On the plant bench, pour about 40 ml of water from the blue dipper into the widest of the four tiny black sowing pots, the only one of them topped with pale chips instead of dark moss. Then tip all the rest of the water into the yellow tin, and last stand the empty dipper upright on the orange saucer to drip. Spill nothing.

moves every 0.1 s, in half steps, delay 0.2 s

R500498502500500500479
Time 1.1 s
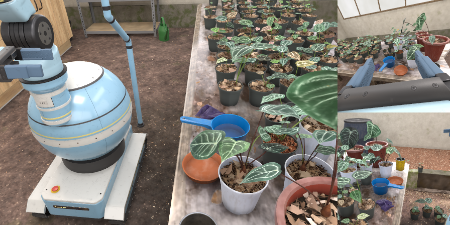C536 R422563397598510515515497401094e361458439

hold
R504498501
R515502503500502502500
R528508507501502504500
R545514512500502508500
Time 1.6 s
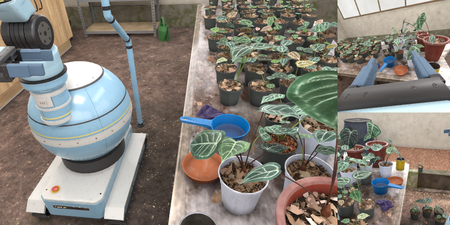C536 R423564397598510515515497401076e361458439

R564520516500504510500
R580526521500506512500
R590530521501508514500
R594532522501508516500
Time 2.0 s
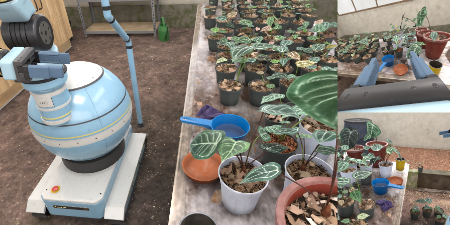C536 R434568399598516512513498401073e364458439

R596532524501508516500
R596532522501508516500
R596532522501508516500
R596532522501508516500
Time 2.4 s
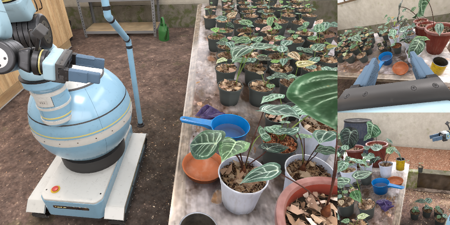C536 R455575404596527507507500400073e373458440

R596534524501508514500
R596534524501508514500
R596532524501508516500
R591532529501508516500
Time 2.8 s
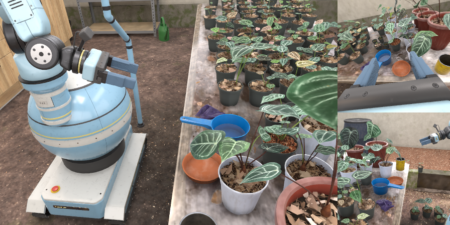C536 R476583409593538502502502400073e383460438

R586534536499510516500
R582538545500510518500
R578538554501508518500
R573538559501508518500
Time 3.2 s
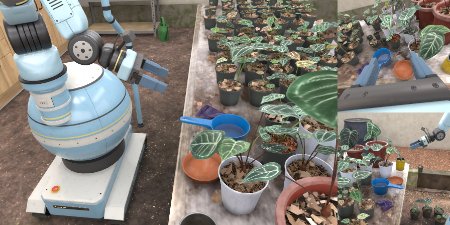C536 R496591415587549497495502400073e396463437

R569538562501510518500
R558534556501508516500
R543526545500506512500
R533518534500506510500
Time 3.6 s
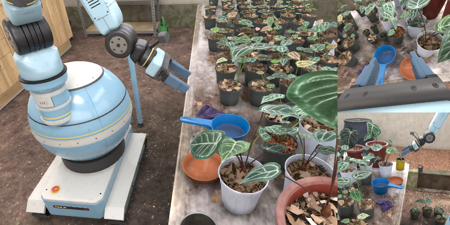C536 R511600428579560493488503401073e411466442

R530518531500504510500e544506547
R532518530500504510500e551506563
R535518534500504510500e553508575
R535518534500506508500e552512578
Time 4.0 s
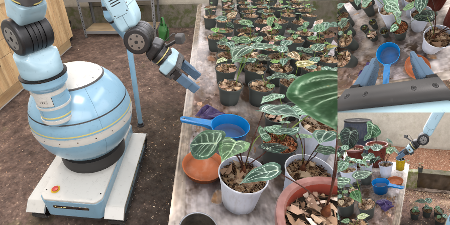C536 R519605435574566490485502401073e422468450

R535518534500506508500e549514574
R540522539500506512500e550518578
R548528548501506514500e555526583
R546524546500506512500e547526576
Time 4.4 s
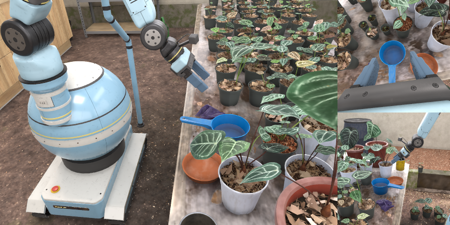C536 R527610443569572488481501402073e433471466

R533518534500506510500e536522558
R520510521e521514537
R512504510500502502500e512508522
R505500503
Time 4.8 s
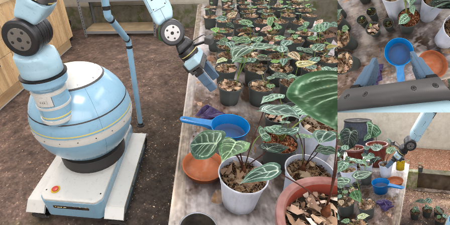C536 R536615451562577485477500403073e443476481

hold
hold
hold
hold
hold
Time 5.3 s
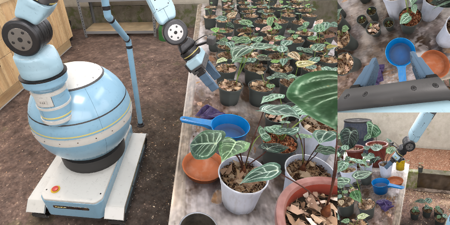C536 R537616452561578485476500403073e445477484

R498496500
hold
R500496500
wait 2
R500498500
R498506500500500502500
R496518499e514512509
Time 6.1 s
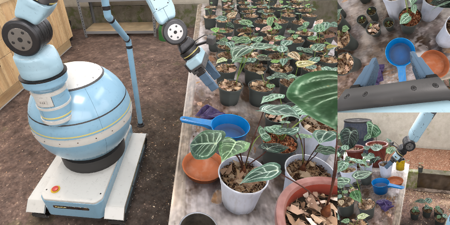C536 R536615452561578485476500403073e444476484

R491544496501502504500e533528524
R485572497502504508500e552548537
R480592494502506510500e566564544
R478600494502506510500e568574548
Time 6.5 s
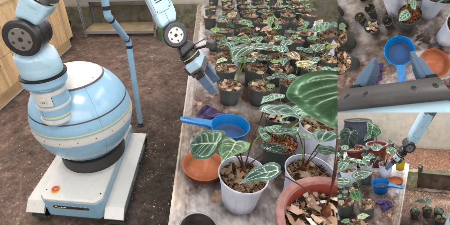C536 R535620452560579485476500403073e448479486

R480598494502506510500e565578551
R483584495502506508500e555572542
R487554496501504506500e535548524
R493526497
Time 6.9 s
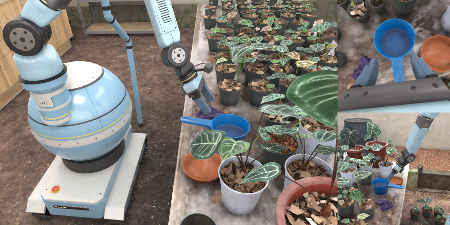C536 R531642450553583484472500404073e462495496

R498508500
hold
hold
R500498500
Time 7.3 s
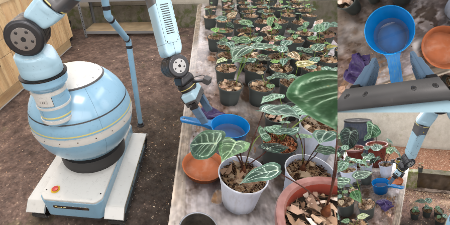C536 R529650450551585484470500405073e467501499

hold
R500504500
R502512500
R504532499
R506552499
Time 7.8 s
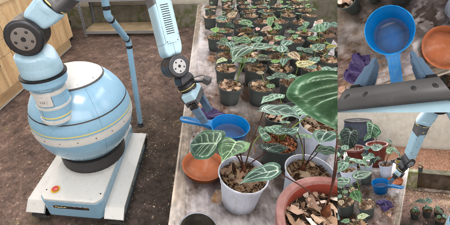C536 R529650450551585484470500405073e467502499

R506562499
R506560499
R504550499
R502536500
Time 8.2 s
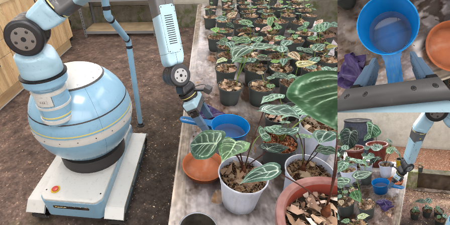C536 R531661449551585484470500405073e473511501

R500522500
R500510500
hold
hold
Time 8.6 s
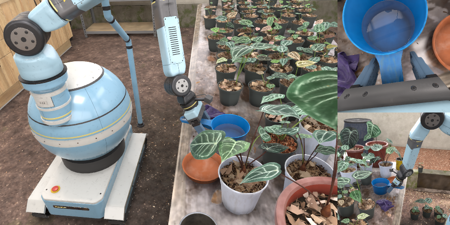C536 R531669449551585484470500405073e477520502

R498498500500500500460
R498498500500500500460
R500498500500500500460
R500498500500500500460
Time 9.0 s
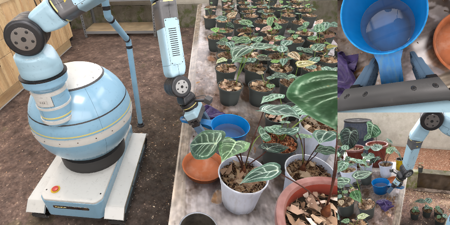C536 R531670449551585484470500405073e478521502

R500498500500500500460
R500498500500500500460
R500496500500500500460
R500498500500500500490
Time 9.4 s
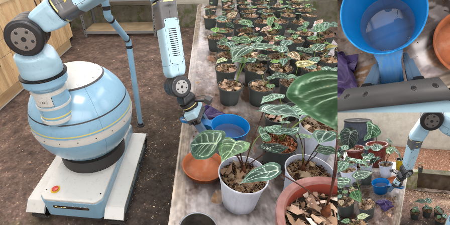C536 R531670449551585484470500405040e478521502

R500498500500500500490
R500498500500500500490
hold
hold
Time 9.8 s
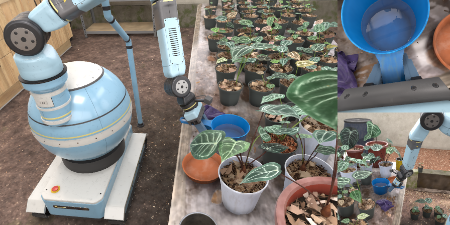C536 R531670449551585484470500405038e478521502

hold
hold
R500496500e499502506
R500492500e498502513
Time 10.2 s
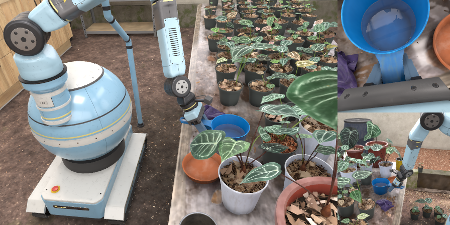C536 R531670449551585484470500405038e478521502

R500484500e495496515
R500472500e491488518
R502458500
R502444500498500492500
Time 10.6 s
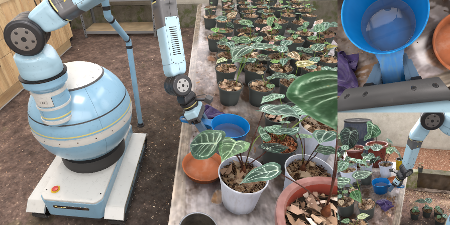C536 R531669449550585484470500405038e477520503

R502438500
R500442502
R500454500497502496500
R502466502
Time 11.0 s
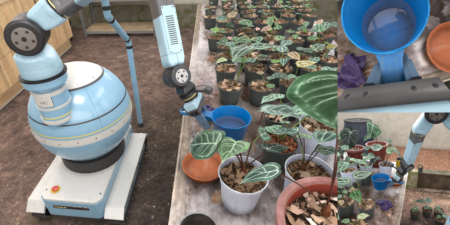C536 R531658449551584484470500405038e473512503

R502480502499500496500
R500486498
hold
hold
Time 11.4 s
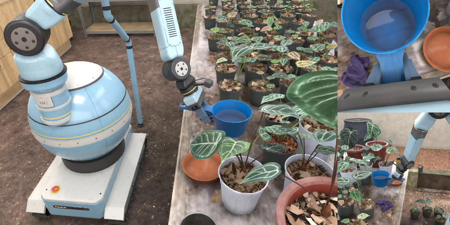C536 R531653449552584483470500405038e469506503

R500496500499500496500
hold
hold
R502494500497498496500
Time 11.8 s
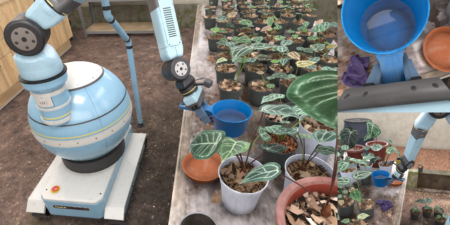C536 R531652449552584484470500405038e469506503

R502492502
R505492503500496498500
R507488505500492498500
R512486508502486500500
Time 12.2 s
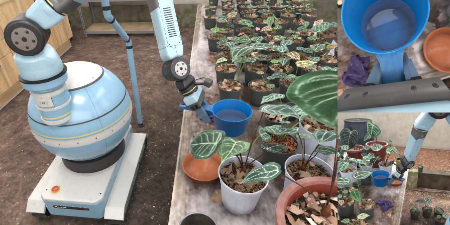C536 R531652449552584484471500404038e469506504

R517482515502480502500
R522480510501474504500
R525478515503470506500
R527476515503470506500
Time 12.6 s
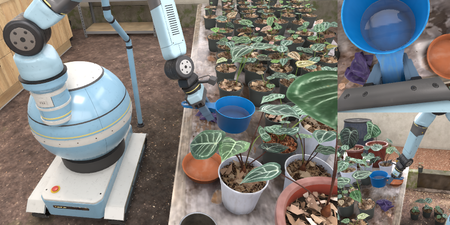C536 R534650451551586492483500401038e468503496

R529474515503472504500
R531474514503474504500e484490420
R531476510502476502500e494500460
R533476512503478504500e509510513
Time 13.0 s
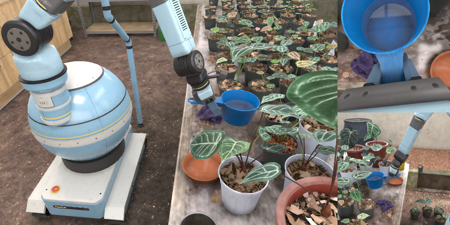C536 R540647455546589505506502400038e464498477

R540476519503478507500e517516535
R547476513504480509500e521524537
R553478512504484509500e526534540
R555480512502490512500e530542541
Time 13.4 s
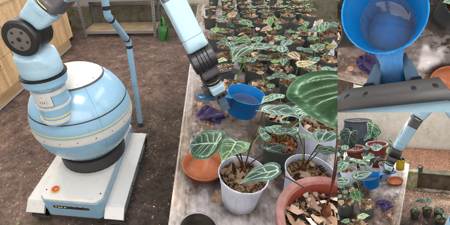C536 R547643457538592514523506403038e465499477

R557482511503494514500e531548535
R557484509503498514500e531554524
R553488508503500514500e531554512
R546492507502500512500
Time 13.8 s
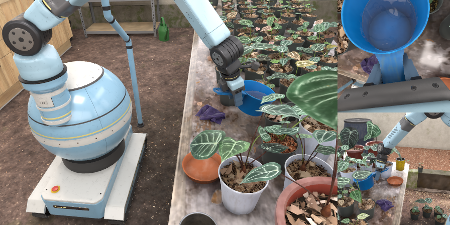C536 R559640460524595519529511405038e472508488

R536496505504500509500
R527496503503500506500
R518498500503502504500
R511498504
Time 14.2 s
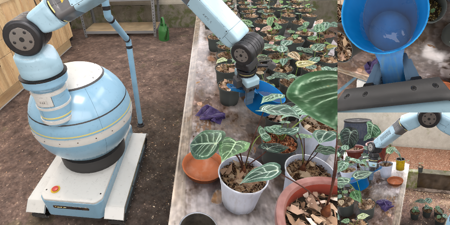C536 R568640461513597520528516405038e478519491

R504496501500500498500
R502494502502500498500
hold
R500494498502500498500
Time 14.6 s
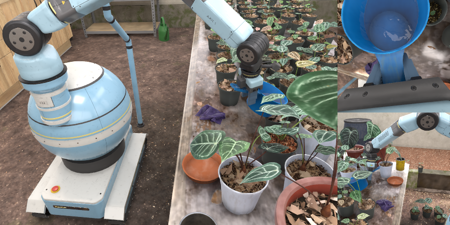C536 R570640461511597520527517405038e480523491

hold
hold
hold
hold
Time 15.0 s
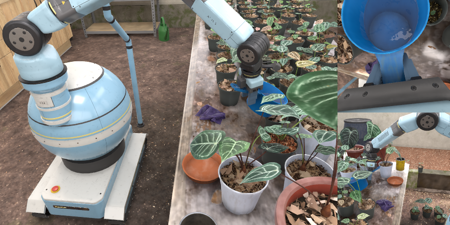C536 R570640461511597521527517405038e480523490

R502496500502500498500
hold
hold
R500492502
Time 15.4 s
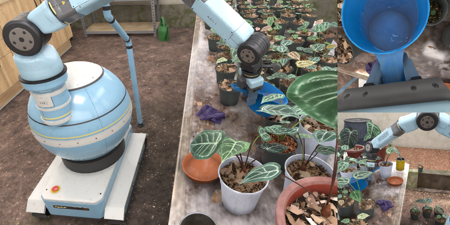C536 R570640461511597521527518405038e480523490

hold
hold
hold
hold
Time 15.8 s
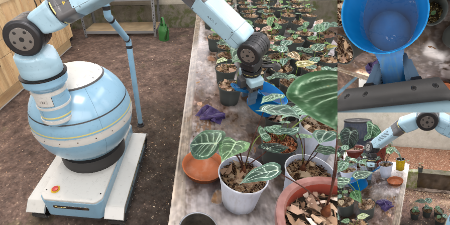C536 R570640461511597521527518405038e480523490

hold
hold
hold
hold
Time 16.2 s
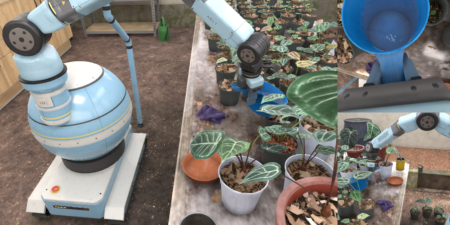C536 R570640461511597521527518405038e480523490

hold
hold
hold
hold
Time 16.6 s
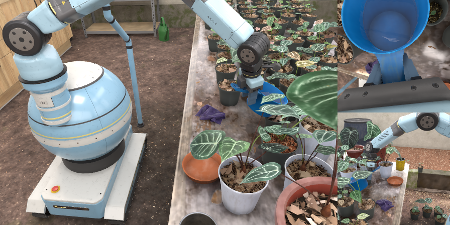C536 R570640461511597521527518405038e480523490

hold
hold
hold
hold
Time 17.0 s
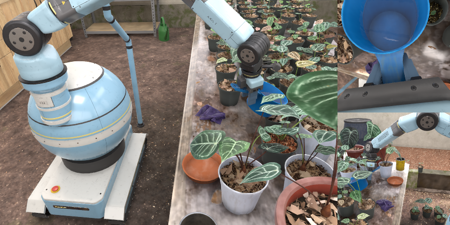C536 R570640461511597521527518405038e480523490

hold
hold
hold
hold
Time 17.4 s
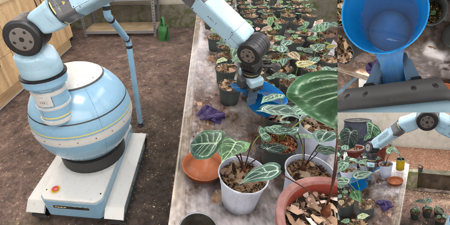C536 R570640461511597521527518405038e480523490

R502496500502500500500
R502494500502500502500
R502494500501500506500
R504492501501500506500
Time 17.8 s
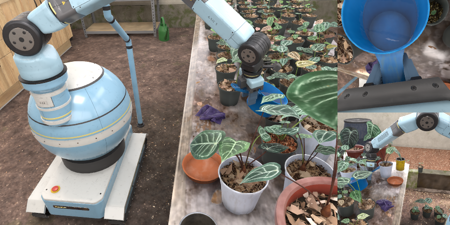C536 R570640461510597522527518405038e480524490

R506492501502500508500
R506490499502500510500
R506490501504500509500
R504486499503500507500
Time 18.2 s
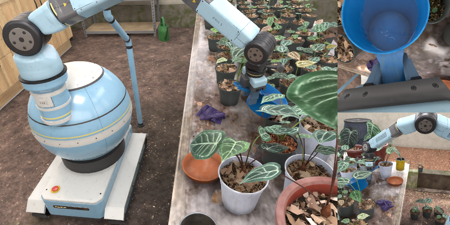C536 R571640461502598522525521405038e482528490

R504486499502500508500
R504486499501500506500
R504490499
R502492500502500500500
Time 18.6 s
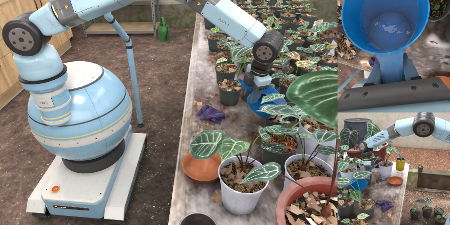C536 R572638461494597523524524406038e483533488

hold
hold
hold
hold
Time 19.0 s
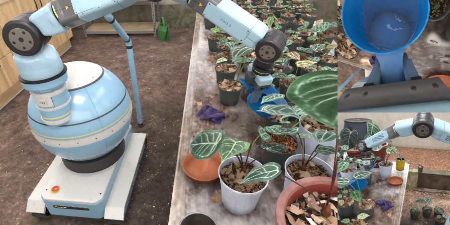C536 R572638461492597523523524406038e484534487

hold
hold
hold
hold
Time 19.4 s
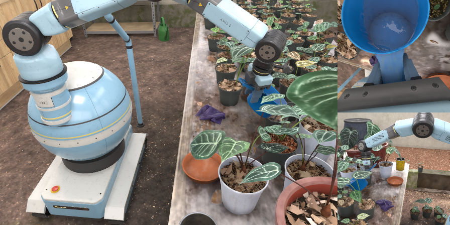C536 R572638461492597523523524406038e484534487

R500498500501500496500
R498500500500500492500
R498502500500500488500
R496504501499500486500
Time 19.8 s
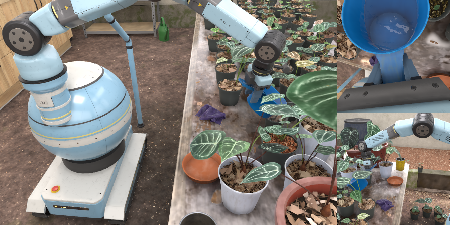C536 R572638461493597523523524406038e484534487

R496506501499500484500
R496504501499500484500
R496502501499500486500
R498500500500500488500
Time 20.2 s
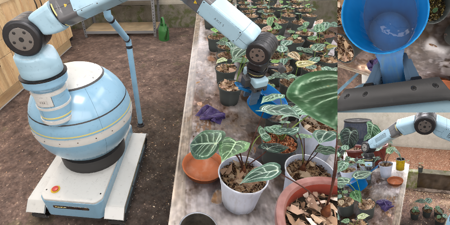C536 R571640461503598522525520405038e482529489

R498502502500500490500
hold
R500496500501500496500
R500496500
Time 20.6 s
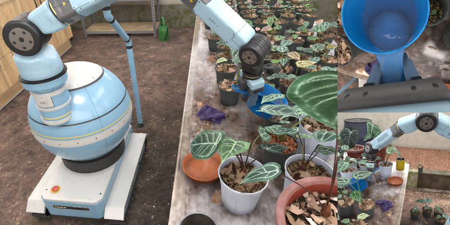C536 R571642461510597521527518405038e480525489

hold
hold
R502494502499500496500
hold
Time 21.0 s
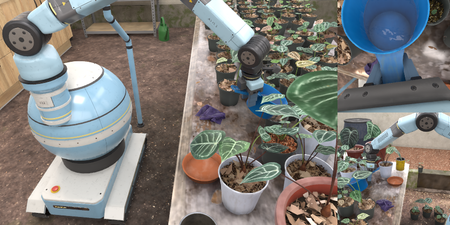C536 R570642461510597521527518405038e480525489

hold
hold
R500494500
hold
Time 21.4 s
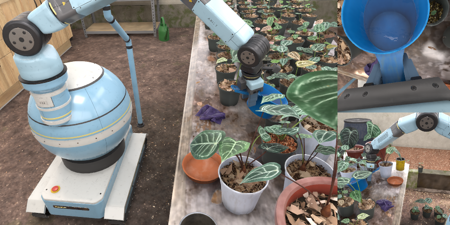C536 R571642461511597520527517405038e480525490

hold
hold
hold
hold
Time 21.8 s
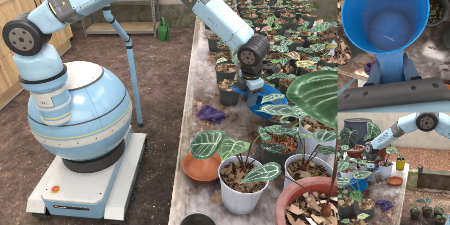C536 R571642461511597520527517405038e480525490

hold
hold
hold
R498494500501500496500
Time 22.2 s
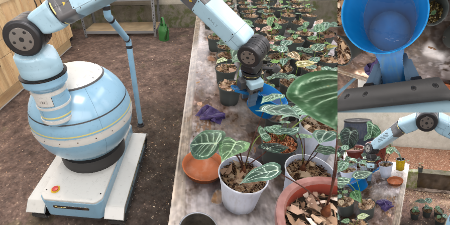C536 R571642461511597520527517405038e480525490

R494496499501500494500
R489496498500500490500
R481498498499500486500
R473496495500500482500
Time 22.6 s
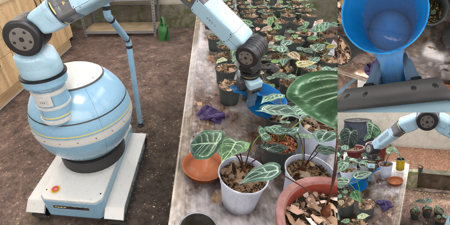C536 R570642461513597520527516405038e480523490

R460492492498502478500e473446489
R448490486498504478500e466438482
R435486482498506478500e458430461
R424484474498508480500e452426440
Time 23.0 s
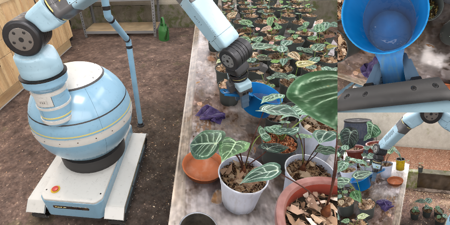C536 R563642460526595519528511405038e475514488

R415478474499508484500e445426427
R413478470497510486500e439432414
R419478471497510486500e439442408
R426480476499508486500e441454407
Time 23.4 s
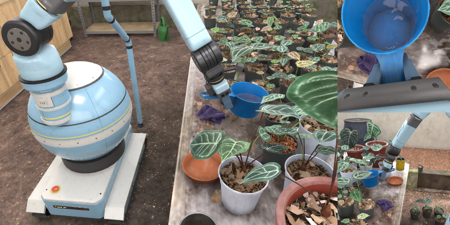C536 R546640454539591514523505403038e465499478

R430480475500506488500e449462435
R432480473500506490500e464468483
R433480472498508490500
R428482465498510490500
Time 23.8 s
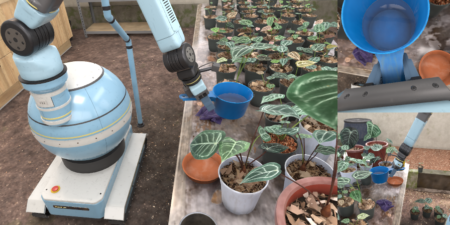C536 R529636448547588510517502401038e453488461

R420482456498510490500
R416482447498510492500
R416484445499508496500
R417486441500508498500
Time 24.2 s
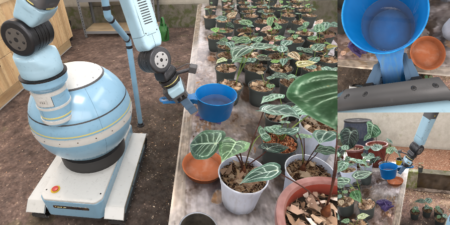C536 R512633440553585505510500400038e447482465

R417486439500508498500
R419486438499508496500
R418486436499510496500e474490470
R420488436502510498500e475492468
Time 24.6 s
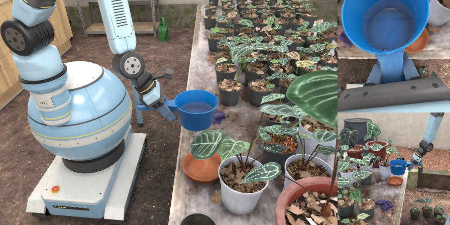C536 R494631427554584502504500400038e441478460

R422488434502508500500e473492465
R429488430500510498500e472494461
R439488426500512498500
R452490420500512498500
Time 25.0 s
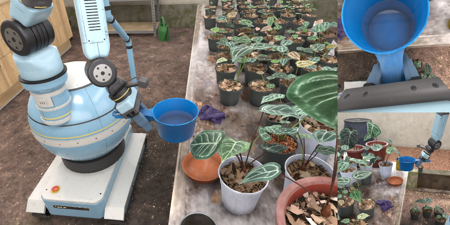C536 R477630413553585499497500400038e435476452

R463492413500512498500
R472494410499514496500
R478494407499514496500
R484494409500514498500e499518464
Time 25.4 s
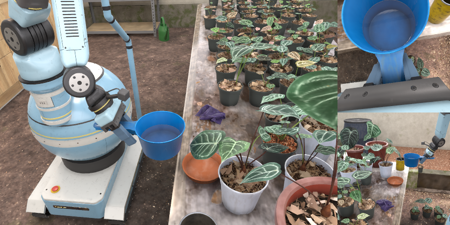C536 R466629395553585494488500401038e430476443

R493494412502512498500
R505494420506510497500
R514496424509510496500
R531494437515506495500
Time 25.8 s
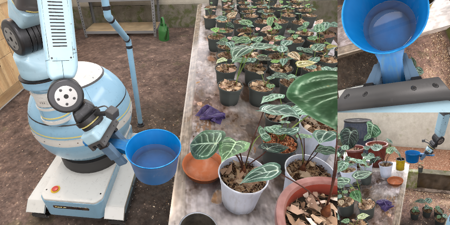C536 R464629375552585490478502402038e429480434

R541496447519504494500
R549496458521502494500e525540471
R555496467524502495500e530542476
R556496475524500495500e523542473
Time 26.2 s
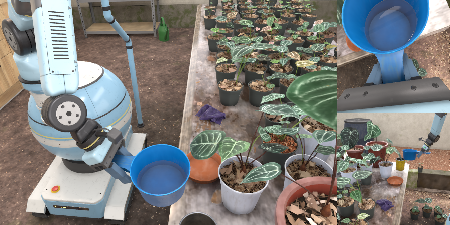C536 R470629362553585499474515405038e430486425

R551496478521500494500e517540472
R548498483519500494500e515536475
R545496489517502495500e512534477
R539496492515502495500e510530480
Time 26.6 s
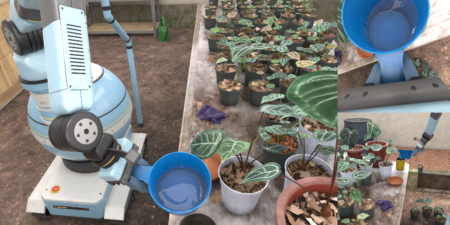C536 R482630356554583514475532409038e436496420

R533496494513500495500e506526480
R526496495511500496500e503520483
R518494497507500497500e502514487
R510494498e498506492
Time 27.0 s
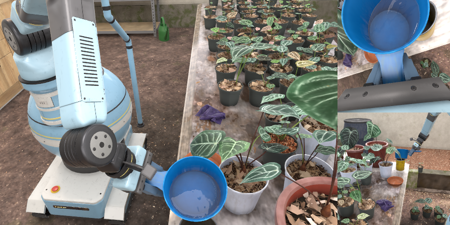C536 R490630354555580524475543413038e439503416

R506494499e497502494
Re497500496
hold
hold
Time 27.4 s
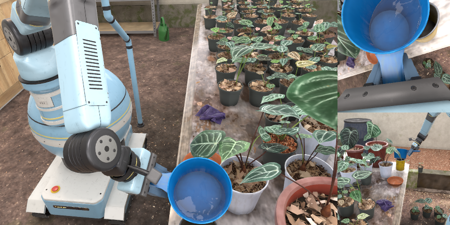C536 R492631354555579526475545415038e440505414

hold
hold
R500492502
hold
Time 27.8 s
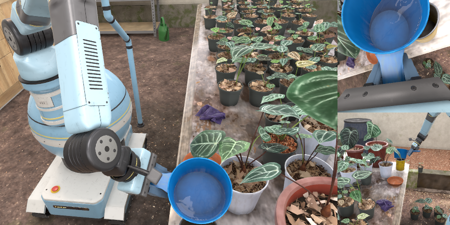C536 R492631354555579526475545415038e440505415

hold
hold
hold
hold
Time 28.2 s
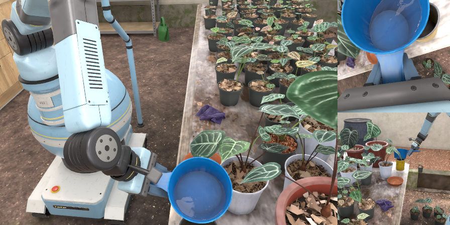C536 R492630354555579526475545415038e440505415

hold
hold
hold
hold
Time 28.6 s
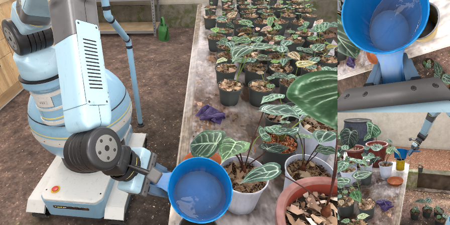C536 R492630354555579526475545415038e440505415

hold
hold
hold
hold
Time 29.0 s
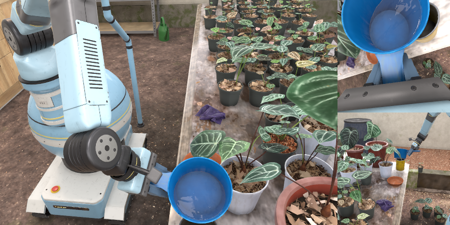C536 R492630354555579526475545415038e440505415

hold
hold
hold
hold
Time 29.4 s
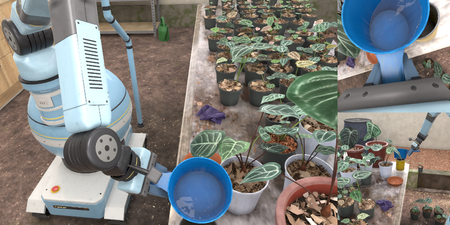C536 R492630354555579526475545415038e440505415

hold
hold
hold
hold
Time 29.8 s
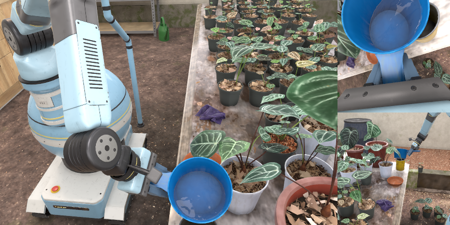C536 R492630354555579526475545415038e440505415

hold
hold
hold
hold
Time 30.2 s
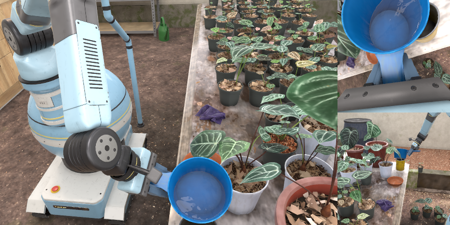C536 R492630354555579526475545415038e440505415

hold
hold
hold
hold
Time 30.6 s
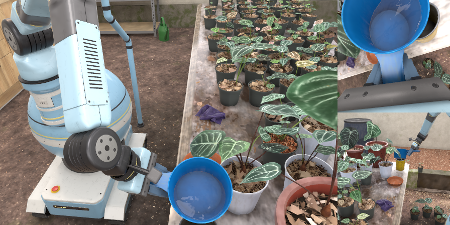C536 R492630354555579526475545415038e440505415

hold
hold
hold
hold
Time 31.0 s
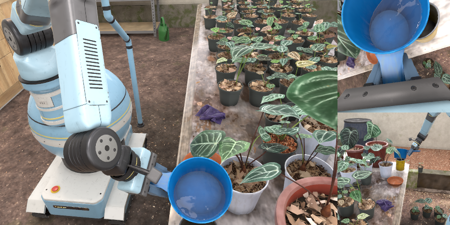C536 R492630354555579526475545415038e440505415

hold
hold
hold
hold
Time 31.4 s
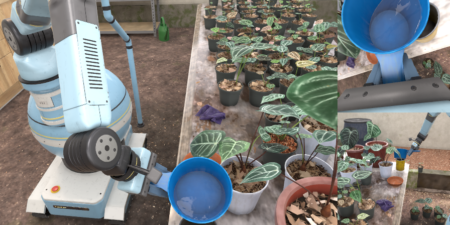C536 R492630354555579526475545415038e440505415

hold
hold
hold
hold
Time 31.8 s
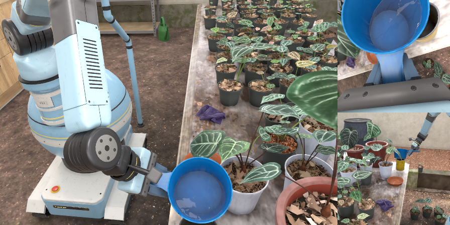C536 R492630354555579526475545415038e440505415

hold
hold
hold
hold
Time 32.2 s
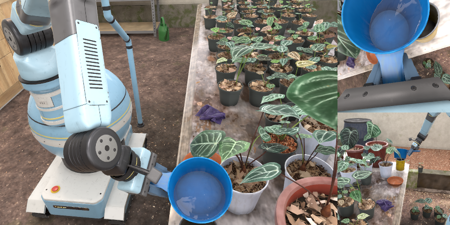C536 R492630354555579526475545415038e440505415

hold
hold
hold
hold
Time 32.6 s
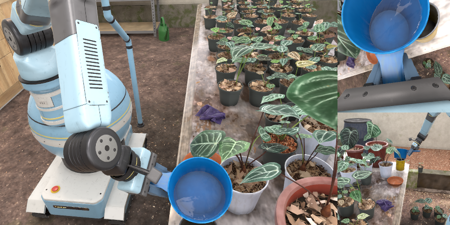C536 R492630354555579526475545415038e440505415

hold
hold
hold
hold
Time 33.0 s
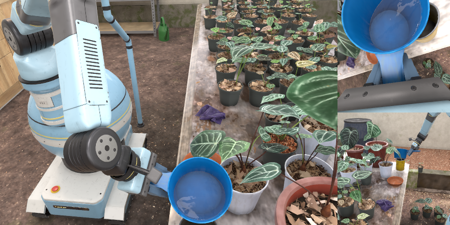C536 R492630354555579526475545415038e440505415

hold
hold
hold
hold
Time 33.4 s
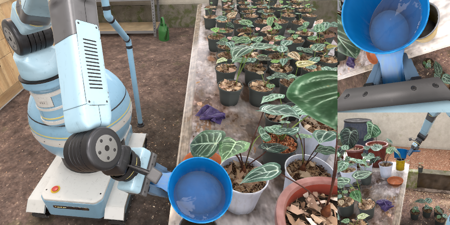C536 R492630354555579526475545415038e440505415

hold
hold
R500494502
R500494502501500496500
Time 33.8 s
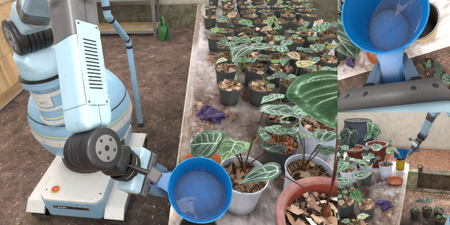C536 R492630354555579526475545415038e440505415

R501496504503500495500
R499498504506500497500
R499498506507500497500
R499498506509500496500
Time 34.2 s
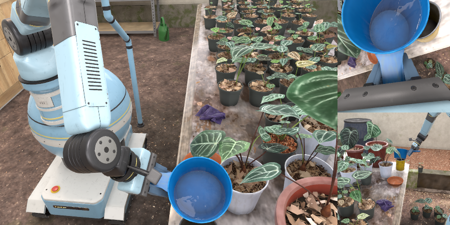C536 R492631355556578528475547415038e440505414

R499494504511500496500
R499492504509500496500
R498490502509500496500
R501490504509500496500
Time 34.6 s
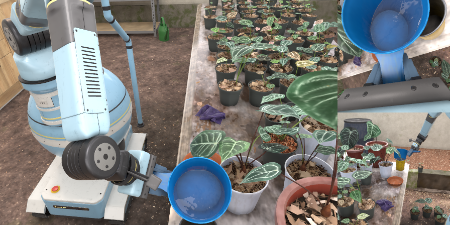C536 R492631356556575534476554420038e439507412

R500490502507500497500
R503490504507500497500
R500494502506500497500
R501496504506500497500
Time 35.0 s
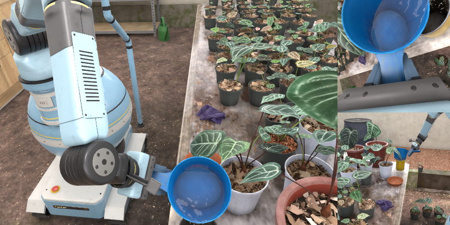C536 R492630356557573539476560423038e438509410

R501494504504500497500
R500496502504500497500
R500496502504500497500
R500496502506500497500
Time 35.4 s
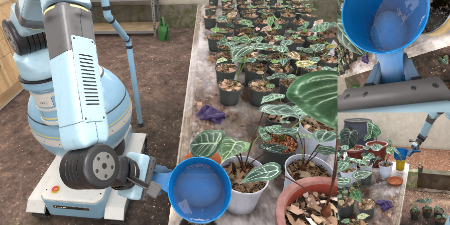C536 R492630357557571542476563426038e438510409

R501494504506500497500
R498496502504500497500
R498496502504500497500
R500496500506500497500
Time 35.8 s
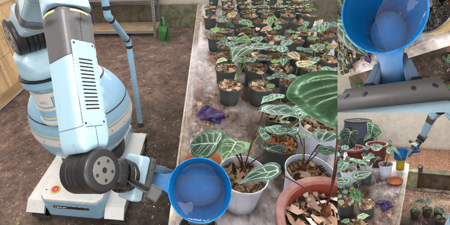C536 R492630357557569545477566429038e438511407

R500498500506502497500
R500498502506502497500
R500496502506500497500
R500496502506498497500
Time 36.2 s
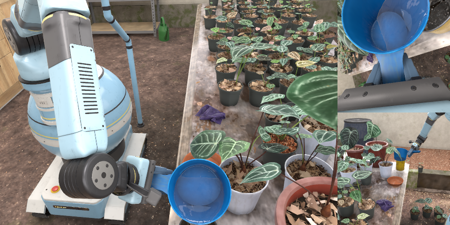C536 R492631357557567547476569432038e437513406

R500496502506500497500
R500496502506500497500
R500494500506500497500
R500494500506500497500
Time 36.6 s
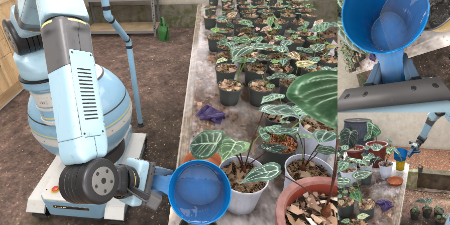C536 R492631358558564551477572435038e437515404

R500494500506500497500
R500494500507500497500
R500496500508500498500
R500496500508500498500
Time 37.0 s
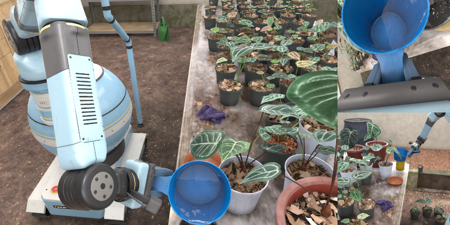C536 R492631358558561554478576438038e436516402

R500494502507500497500
R500494500507502497500
R500494500508500498500
R500496500508500498500
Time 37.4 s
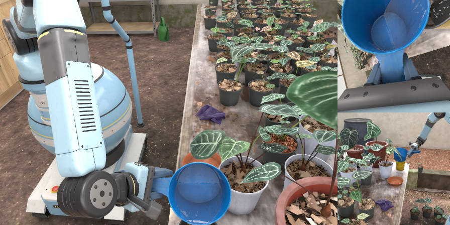C536 R492631358558557558478579443038e436519400

R500496500507500497500
R500494500509500496500
R500494500510500498500
R500494500510500498500
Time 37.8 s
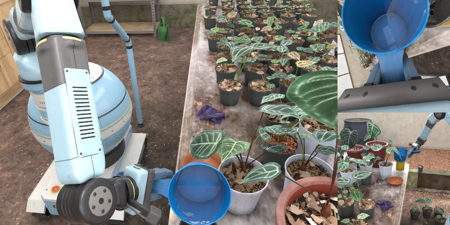C536 R492630357559553561479583448038e435521398

R500492498510500498500
R500492498512500498500
R500494498512500498500
R500494498512500498500
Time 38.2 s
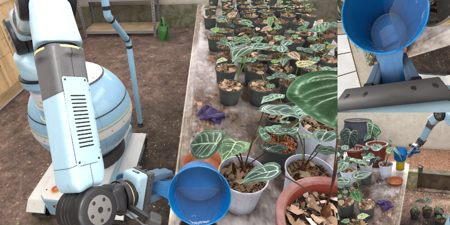C536 R492630357559548565479587455038e434524395

R499492496514500497500
R499492496516500497500e500526488
R499494496516500497500e500528488
R501494496516500499500e493528483
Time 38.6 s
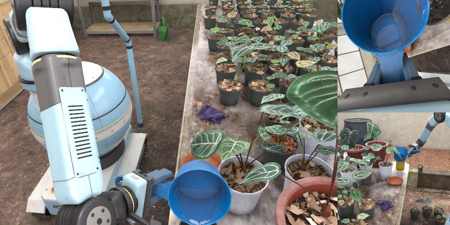C536 R492629356559540570481591464038e432528392

R498494492520500498500
R498492492524500497500
R498490488528500497500
R500490488530500496500e471548467
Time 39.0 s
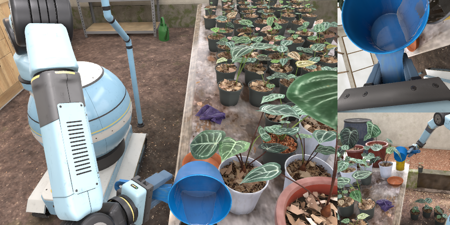C536 R492628355559529575482596478038e431535389

R499488484532500496500e460550461
R498486480532502496500e454550460
R499488482528502497500e454546464
R497488486522500498500e460538471
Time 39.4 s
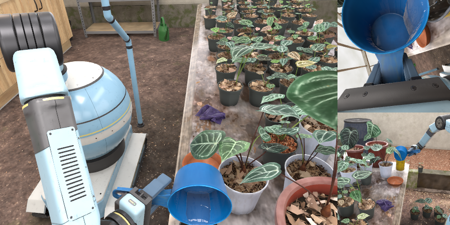C536 R492626351560510580484599500038e425545382

R498490490514500499500e470526479
R499494496508500498500e479514488
Re491506494
R500498500500500502500
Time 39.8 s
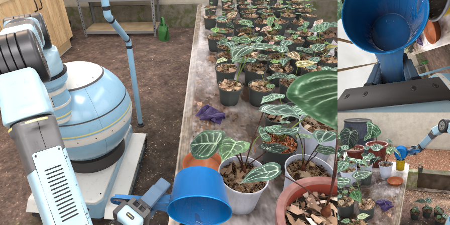C536 R491625348560497580485598514038e417553376

hold
hold
hold
R500496502
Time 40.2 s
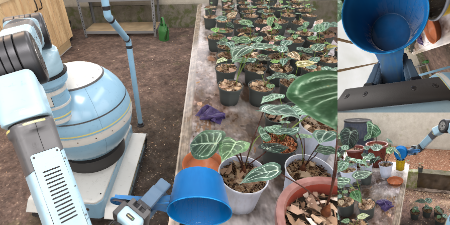C536 R491625348560497580484598515038e415554375

hold
hold
hold
hold
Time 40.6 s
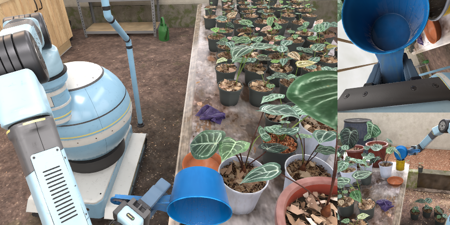C536 R491625348560497580484598515038e415553375

hold
hold
hold
hold
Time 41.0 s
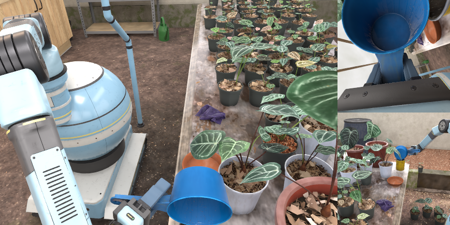C536 R491625348560497580484598515038e415553375

hold
hold
hold
hold
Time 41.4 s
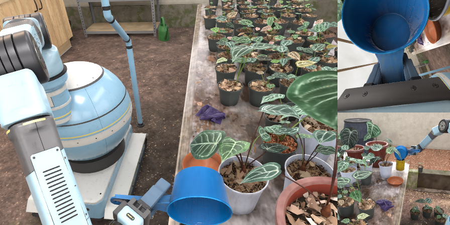C536 R491625348560497580484598515038e415553375

hold
hold
hold
hold
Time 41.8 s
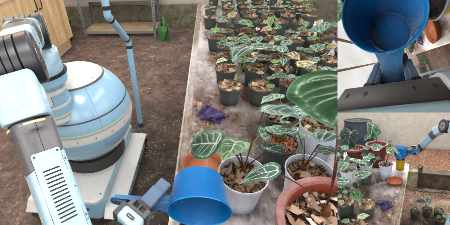C536 R491625348560497580484598515038e415553375

hold
hold
hold
hold
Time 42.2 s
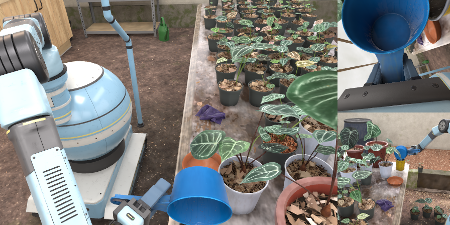C536 R491625348560497580484598515038e415553375

hold
hold
hold
hold
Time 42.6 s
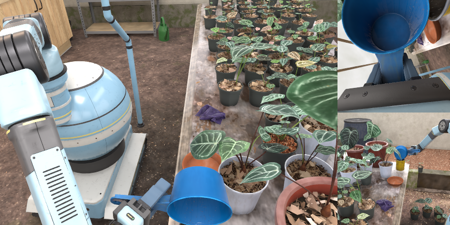C536 R491625348560497580484598515038e415553375

hold
hold
hold
hold
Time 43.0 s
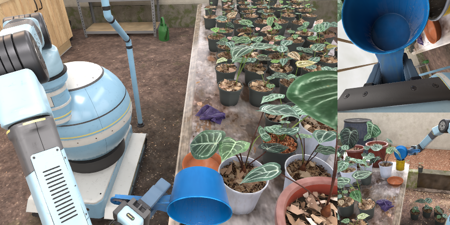C536 R491625348560497580484598515038e415553375

hold
hold
hold
hold
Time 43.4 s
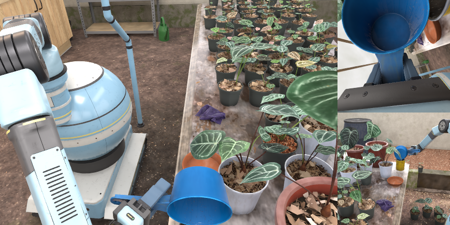C536 R491625348560497580484598515038e415553375

hold
hold
hold
hold
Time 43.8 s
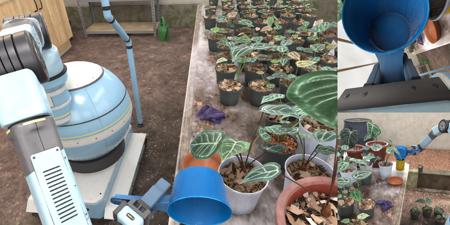C536 R491625348560497580484598515038e415553375

hold
hold
hold
hold
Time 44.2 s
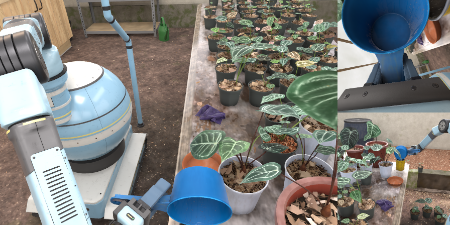C536 R491625348560497580484598515038e415553375

hold
hold
hold
hold
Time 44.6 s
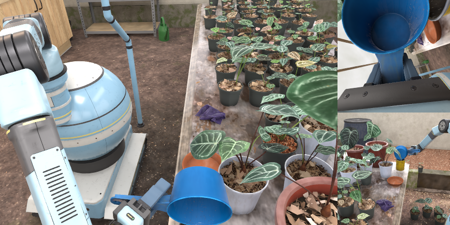C536 R491625348560497580484598515038e415553375

hold
hold
hold
hold
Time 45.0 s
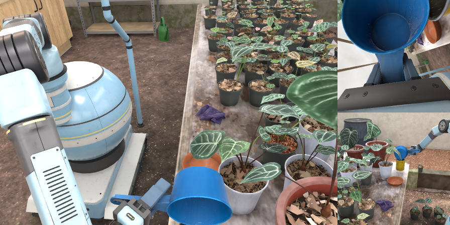C536 R491625348560497580484598515038e415553375

hold
hold
hold
hold
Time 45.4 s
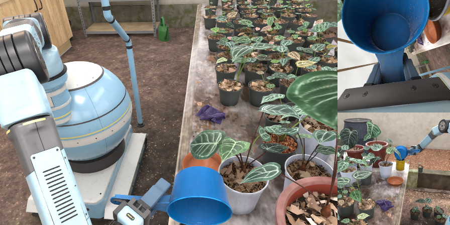C536 R491625348560497580484598515038e415553375

hold
hold
hold
R500496502498500500500
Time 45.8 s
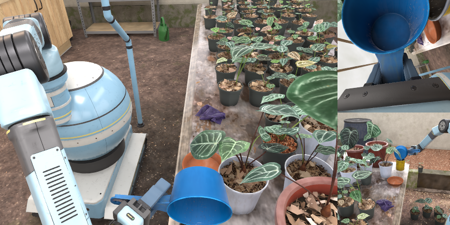C536 R491625348560497580484598515038e415553375

R499496506494500501500e487490496
R496496513486500501500e479472496
R491496518476500501500
R492498522468500502500
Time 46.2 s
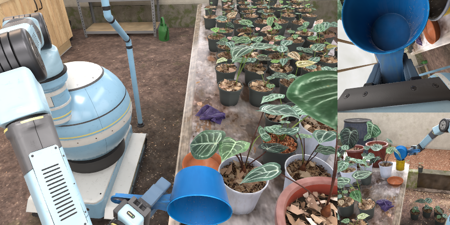C536 R491625349560500580484598512038e414552375

R490498524464500503500
R487498525464500503500
R481496526462500503500
R472498524462500503500
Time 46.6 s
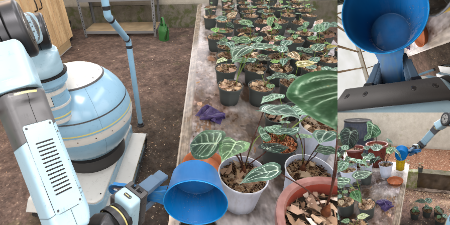C536 R489625354560520577482598489038e413539378

R462496524462498503500
R456498523462498505500
R454496523462500503500
R456502525464500503500
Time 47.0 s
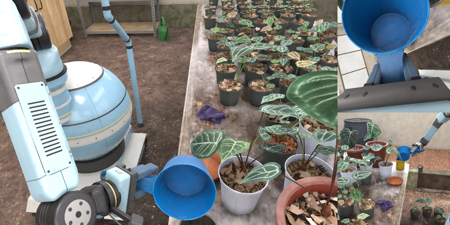C536 R482625359559542569480590462038e413521385

R460506524464500503500
R466512525462500503500
R466514525462500503500
R468516525462500505500
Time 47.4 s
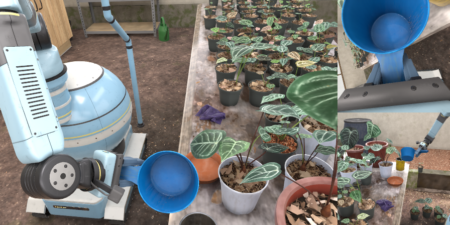C536 R473627364558561554478576439038e410505393

R468516525462500505500
R470516524464500503500
R472516526464500503500
R481516538466500503500
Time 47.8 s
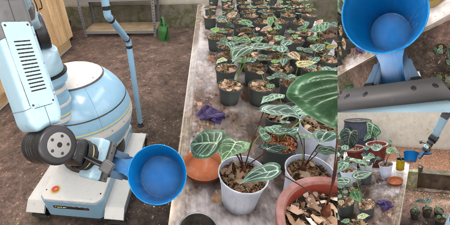C536 R466631369556575534475554420038e408493401

R492520553468500502500e490474522
R502524563474500501500e504482520
R509522569478500502500e507490513
R512522571480500502500e512494512
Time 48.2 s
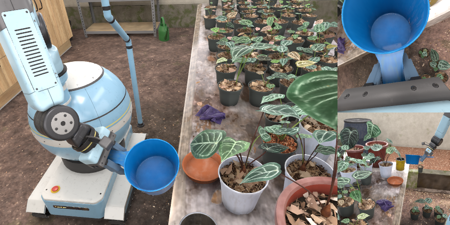C536 R463636378555582514474533409038e404486407

R511522569482500501500e544498528
R513522569482500501500e577500548
R515520566482502501500e586502557
R513520565482502501500e591508562
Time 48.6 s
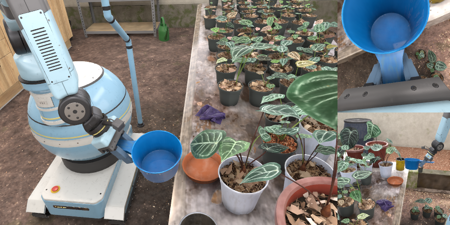C536 R466642394554584502474519405038e409485411

R516522562482502501500e597514571
R531522557482502501500e598520575
R548522550484502501500
R570522533492504502500e583528571
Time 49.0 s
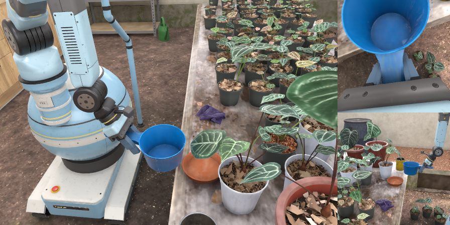C536 R469647407552585490472506404038e429486424

R585520518498504500500e577530573
R593518508498504500500e571532572
R591518507498504500500e569536574
R581520507500504498500e561538563
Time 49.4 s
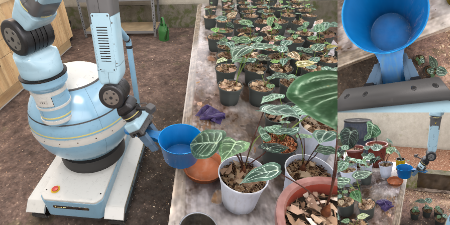C536 R485652414551585485470501405038e447492440

R566524505500504498500e546538540
R539532503
R516536501
R504534499
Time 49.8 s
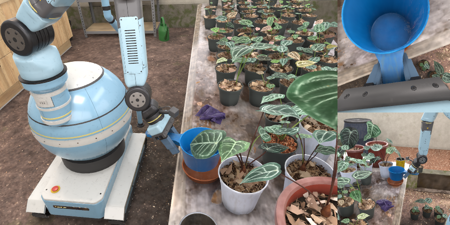C536 R501658414551584483467500405038e460500452

R502530502
R500522502
R500516500
R500508500e511514506
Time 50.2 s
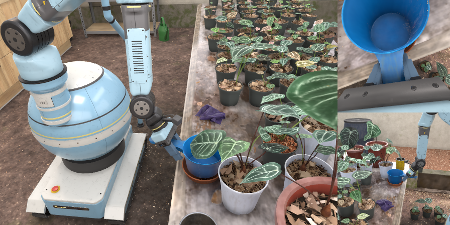C536 R503666415551584483467500405038e465508452

R498504500e511510514
R498500502
hold
hold
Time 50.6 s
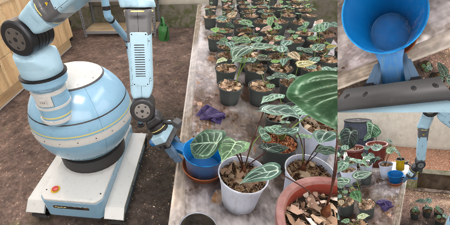C536 R503668415551584483468500405038e468511453

hold
hold
hold
hold
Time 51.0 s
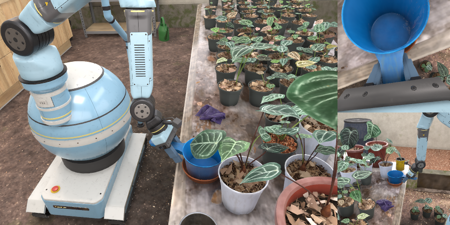C536 R502668415551584483467500405038e468511454

hold
R500498500500500500533
hold
hold
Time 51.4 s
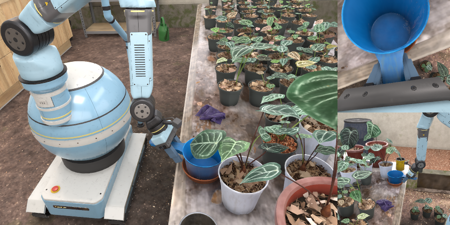C536 R502668415551584483467500405038e468511454

hold
hold
hold
hold
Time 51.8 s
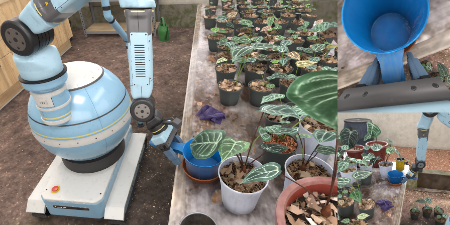C536 R502668415551584483467500405064e468511454

hold
R500496500
R500494500
R498490500
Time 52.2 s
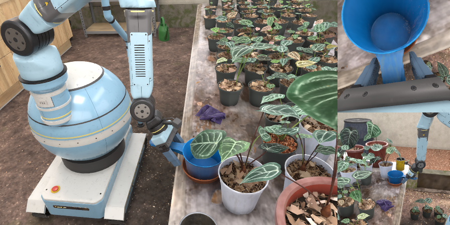C536 R502668415551584483467500405071e468511454

R494476503
R491462504
R487446505
R483434505500500502500
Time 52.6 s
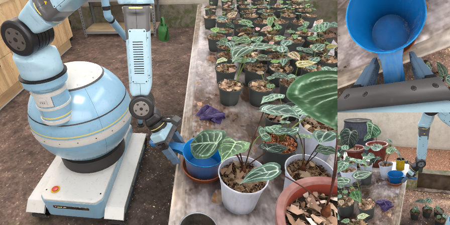C536 R502665415551584483467500405071e467509454

R475420509501500504500
R470408512501500506500
R468398512503500507500
R465396511503500507500
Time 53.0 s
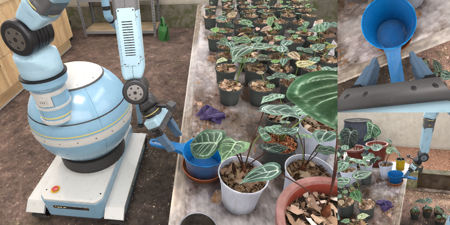C536 R497650416549585483467500406071e458495456

R467404510502500508500
R472416512502500508500
R481442506
R490468502
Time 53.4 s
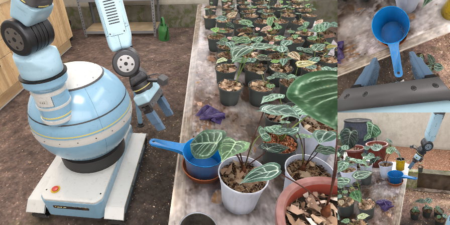C536 R490629419545588484467500406071e437475457

R496488503
hold
hold
hold
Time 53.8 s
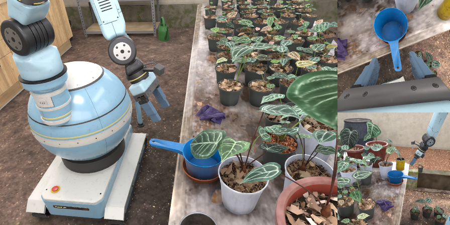C536 R488623420543589485467500406071e427469457

hold
hold
hold
R500498500
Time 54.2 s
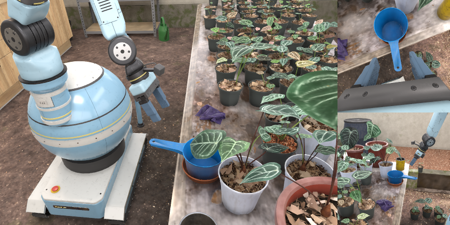C536 R488623420543589485467500406071e427469457

hold
hold
hold
hold
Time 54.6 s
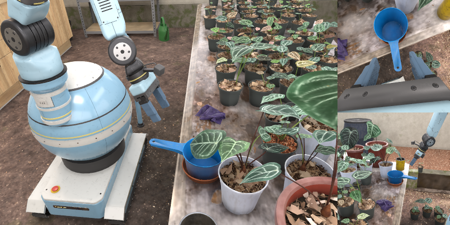C536 R488623419543589485467500406071e427469457

hold
hold
hold
hold
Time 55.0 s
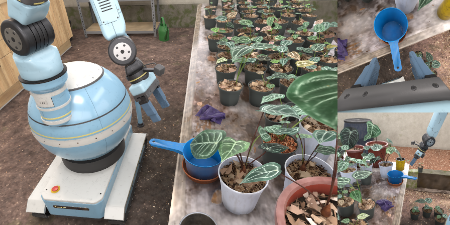C536 R488623419543589485467500406071e427469457

hold
hold
hold
hold
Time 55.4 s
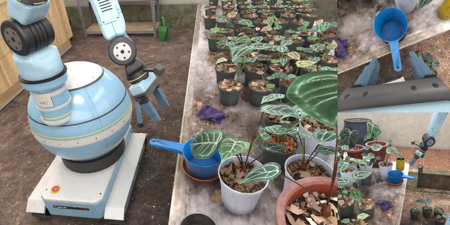C536 R488623419543589485467500406071e427469457

hold
hold
hold
hold
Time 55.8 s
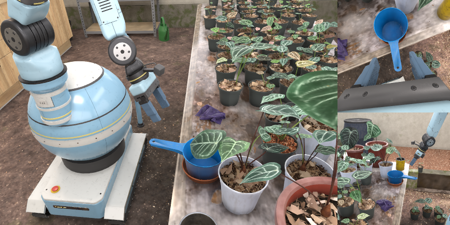C536 R488623419543589485467500406071e427469457

hold
hold
hold
hold
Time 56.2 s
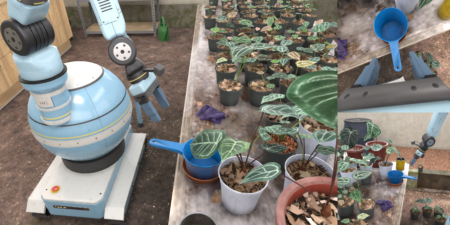C536 R488623419543589485467500406071e427469457

hold
hold
hold
hold
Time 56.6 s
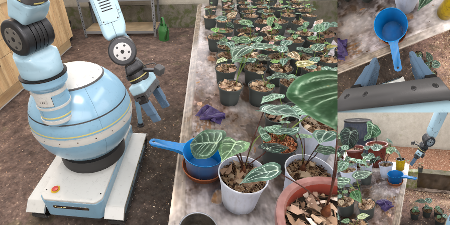C536 R488623419543589485467500406071e427469457

hold
hold
hold
hold
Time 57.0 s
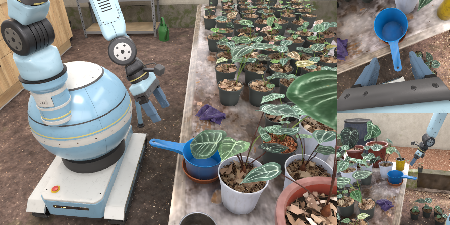C536 R488623419543589485467500406071e427469457

done
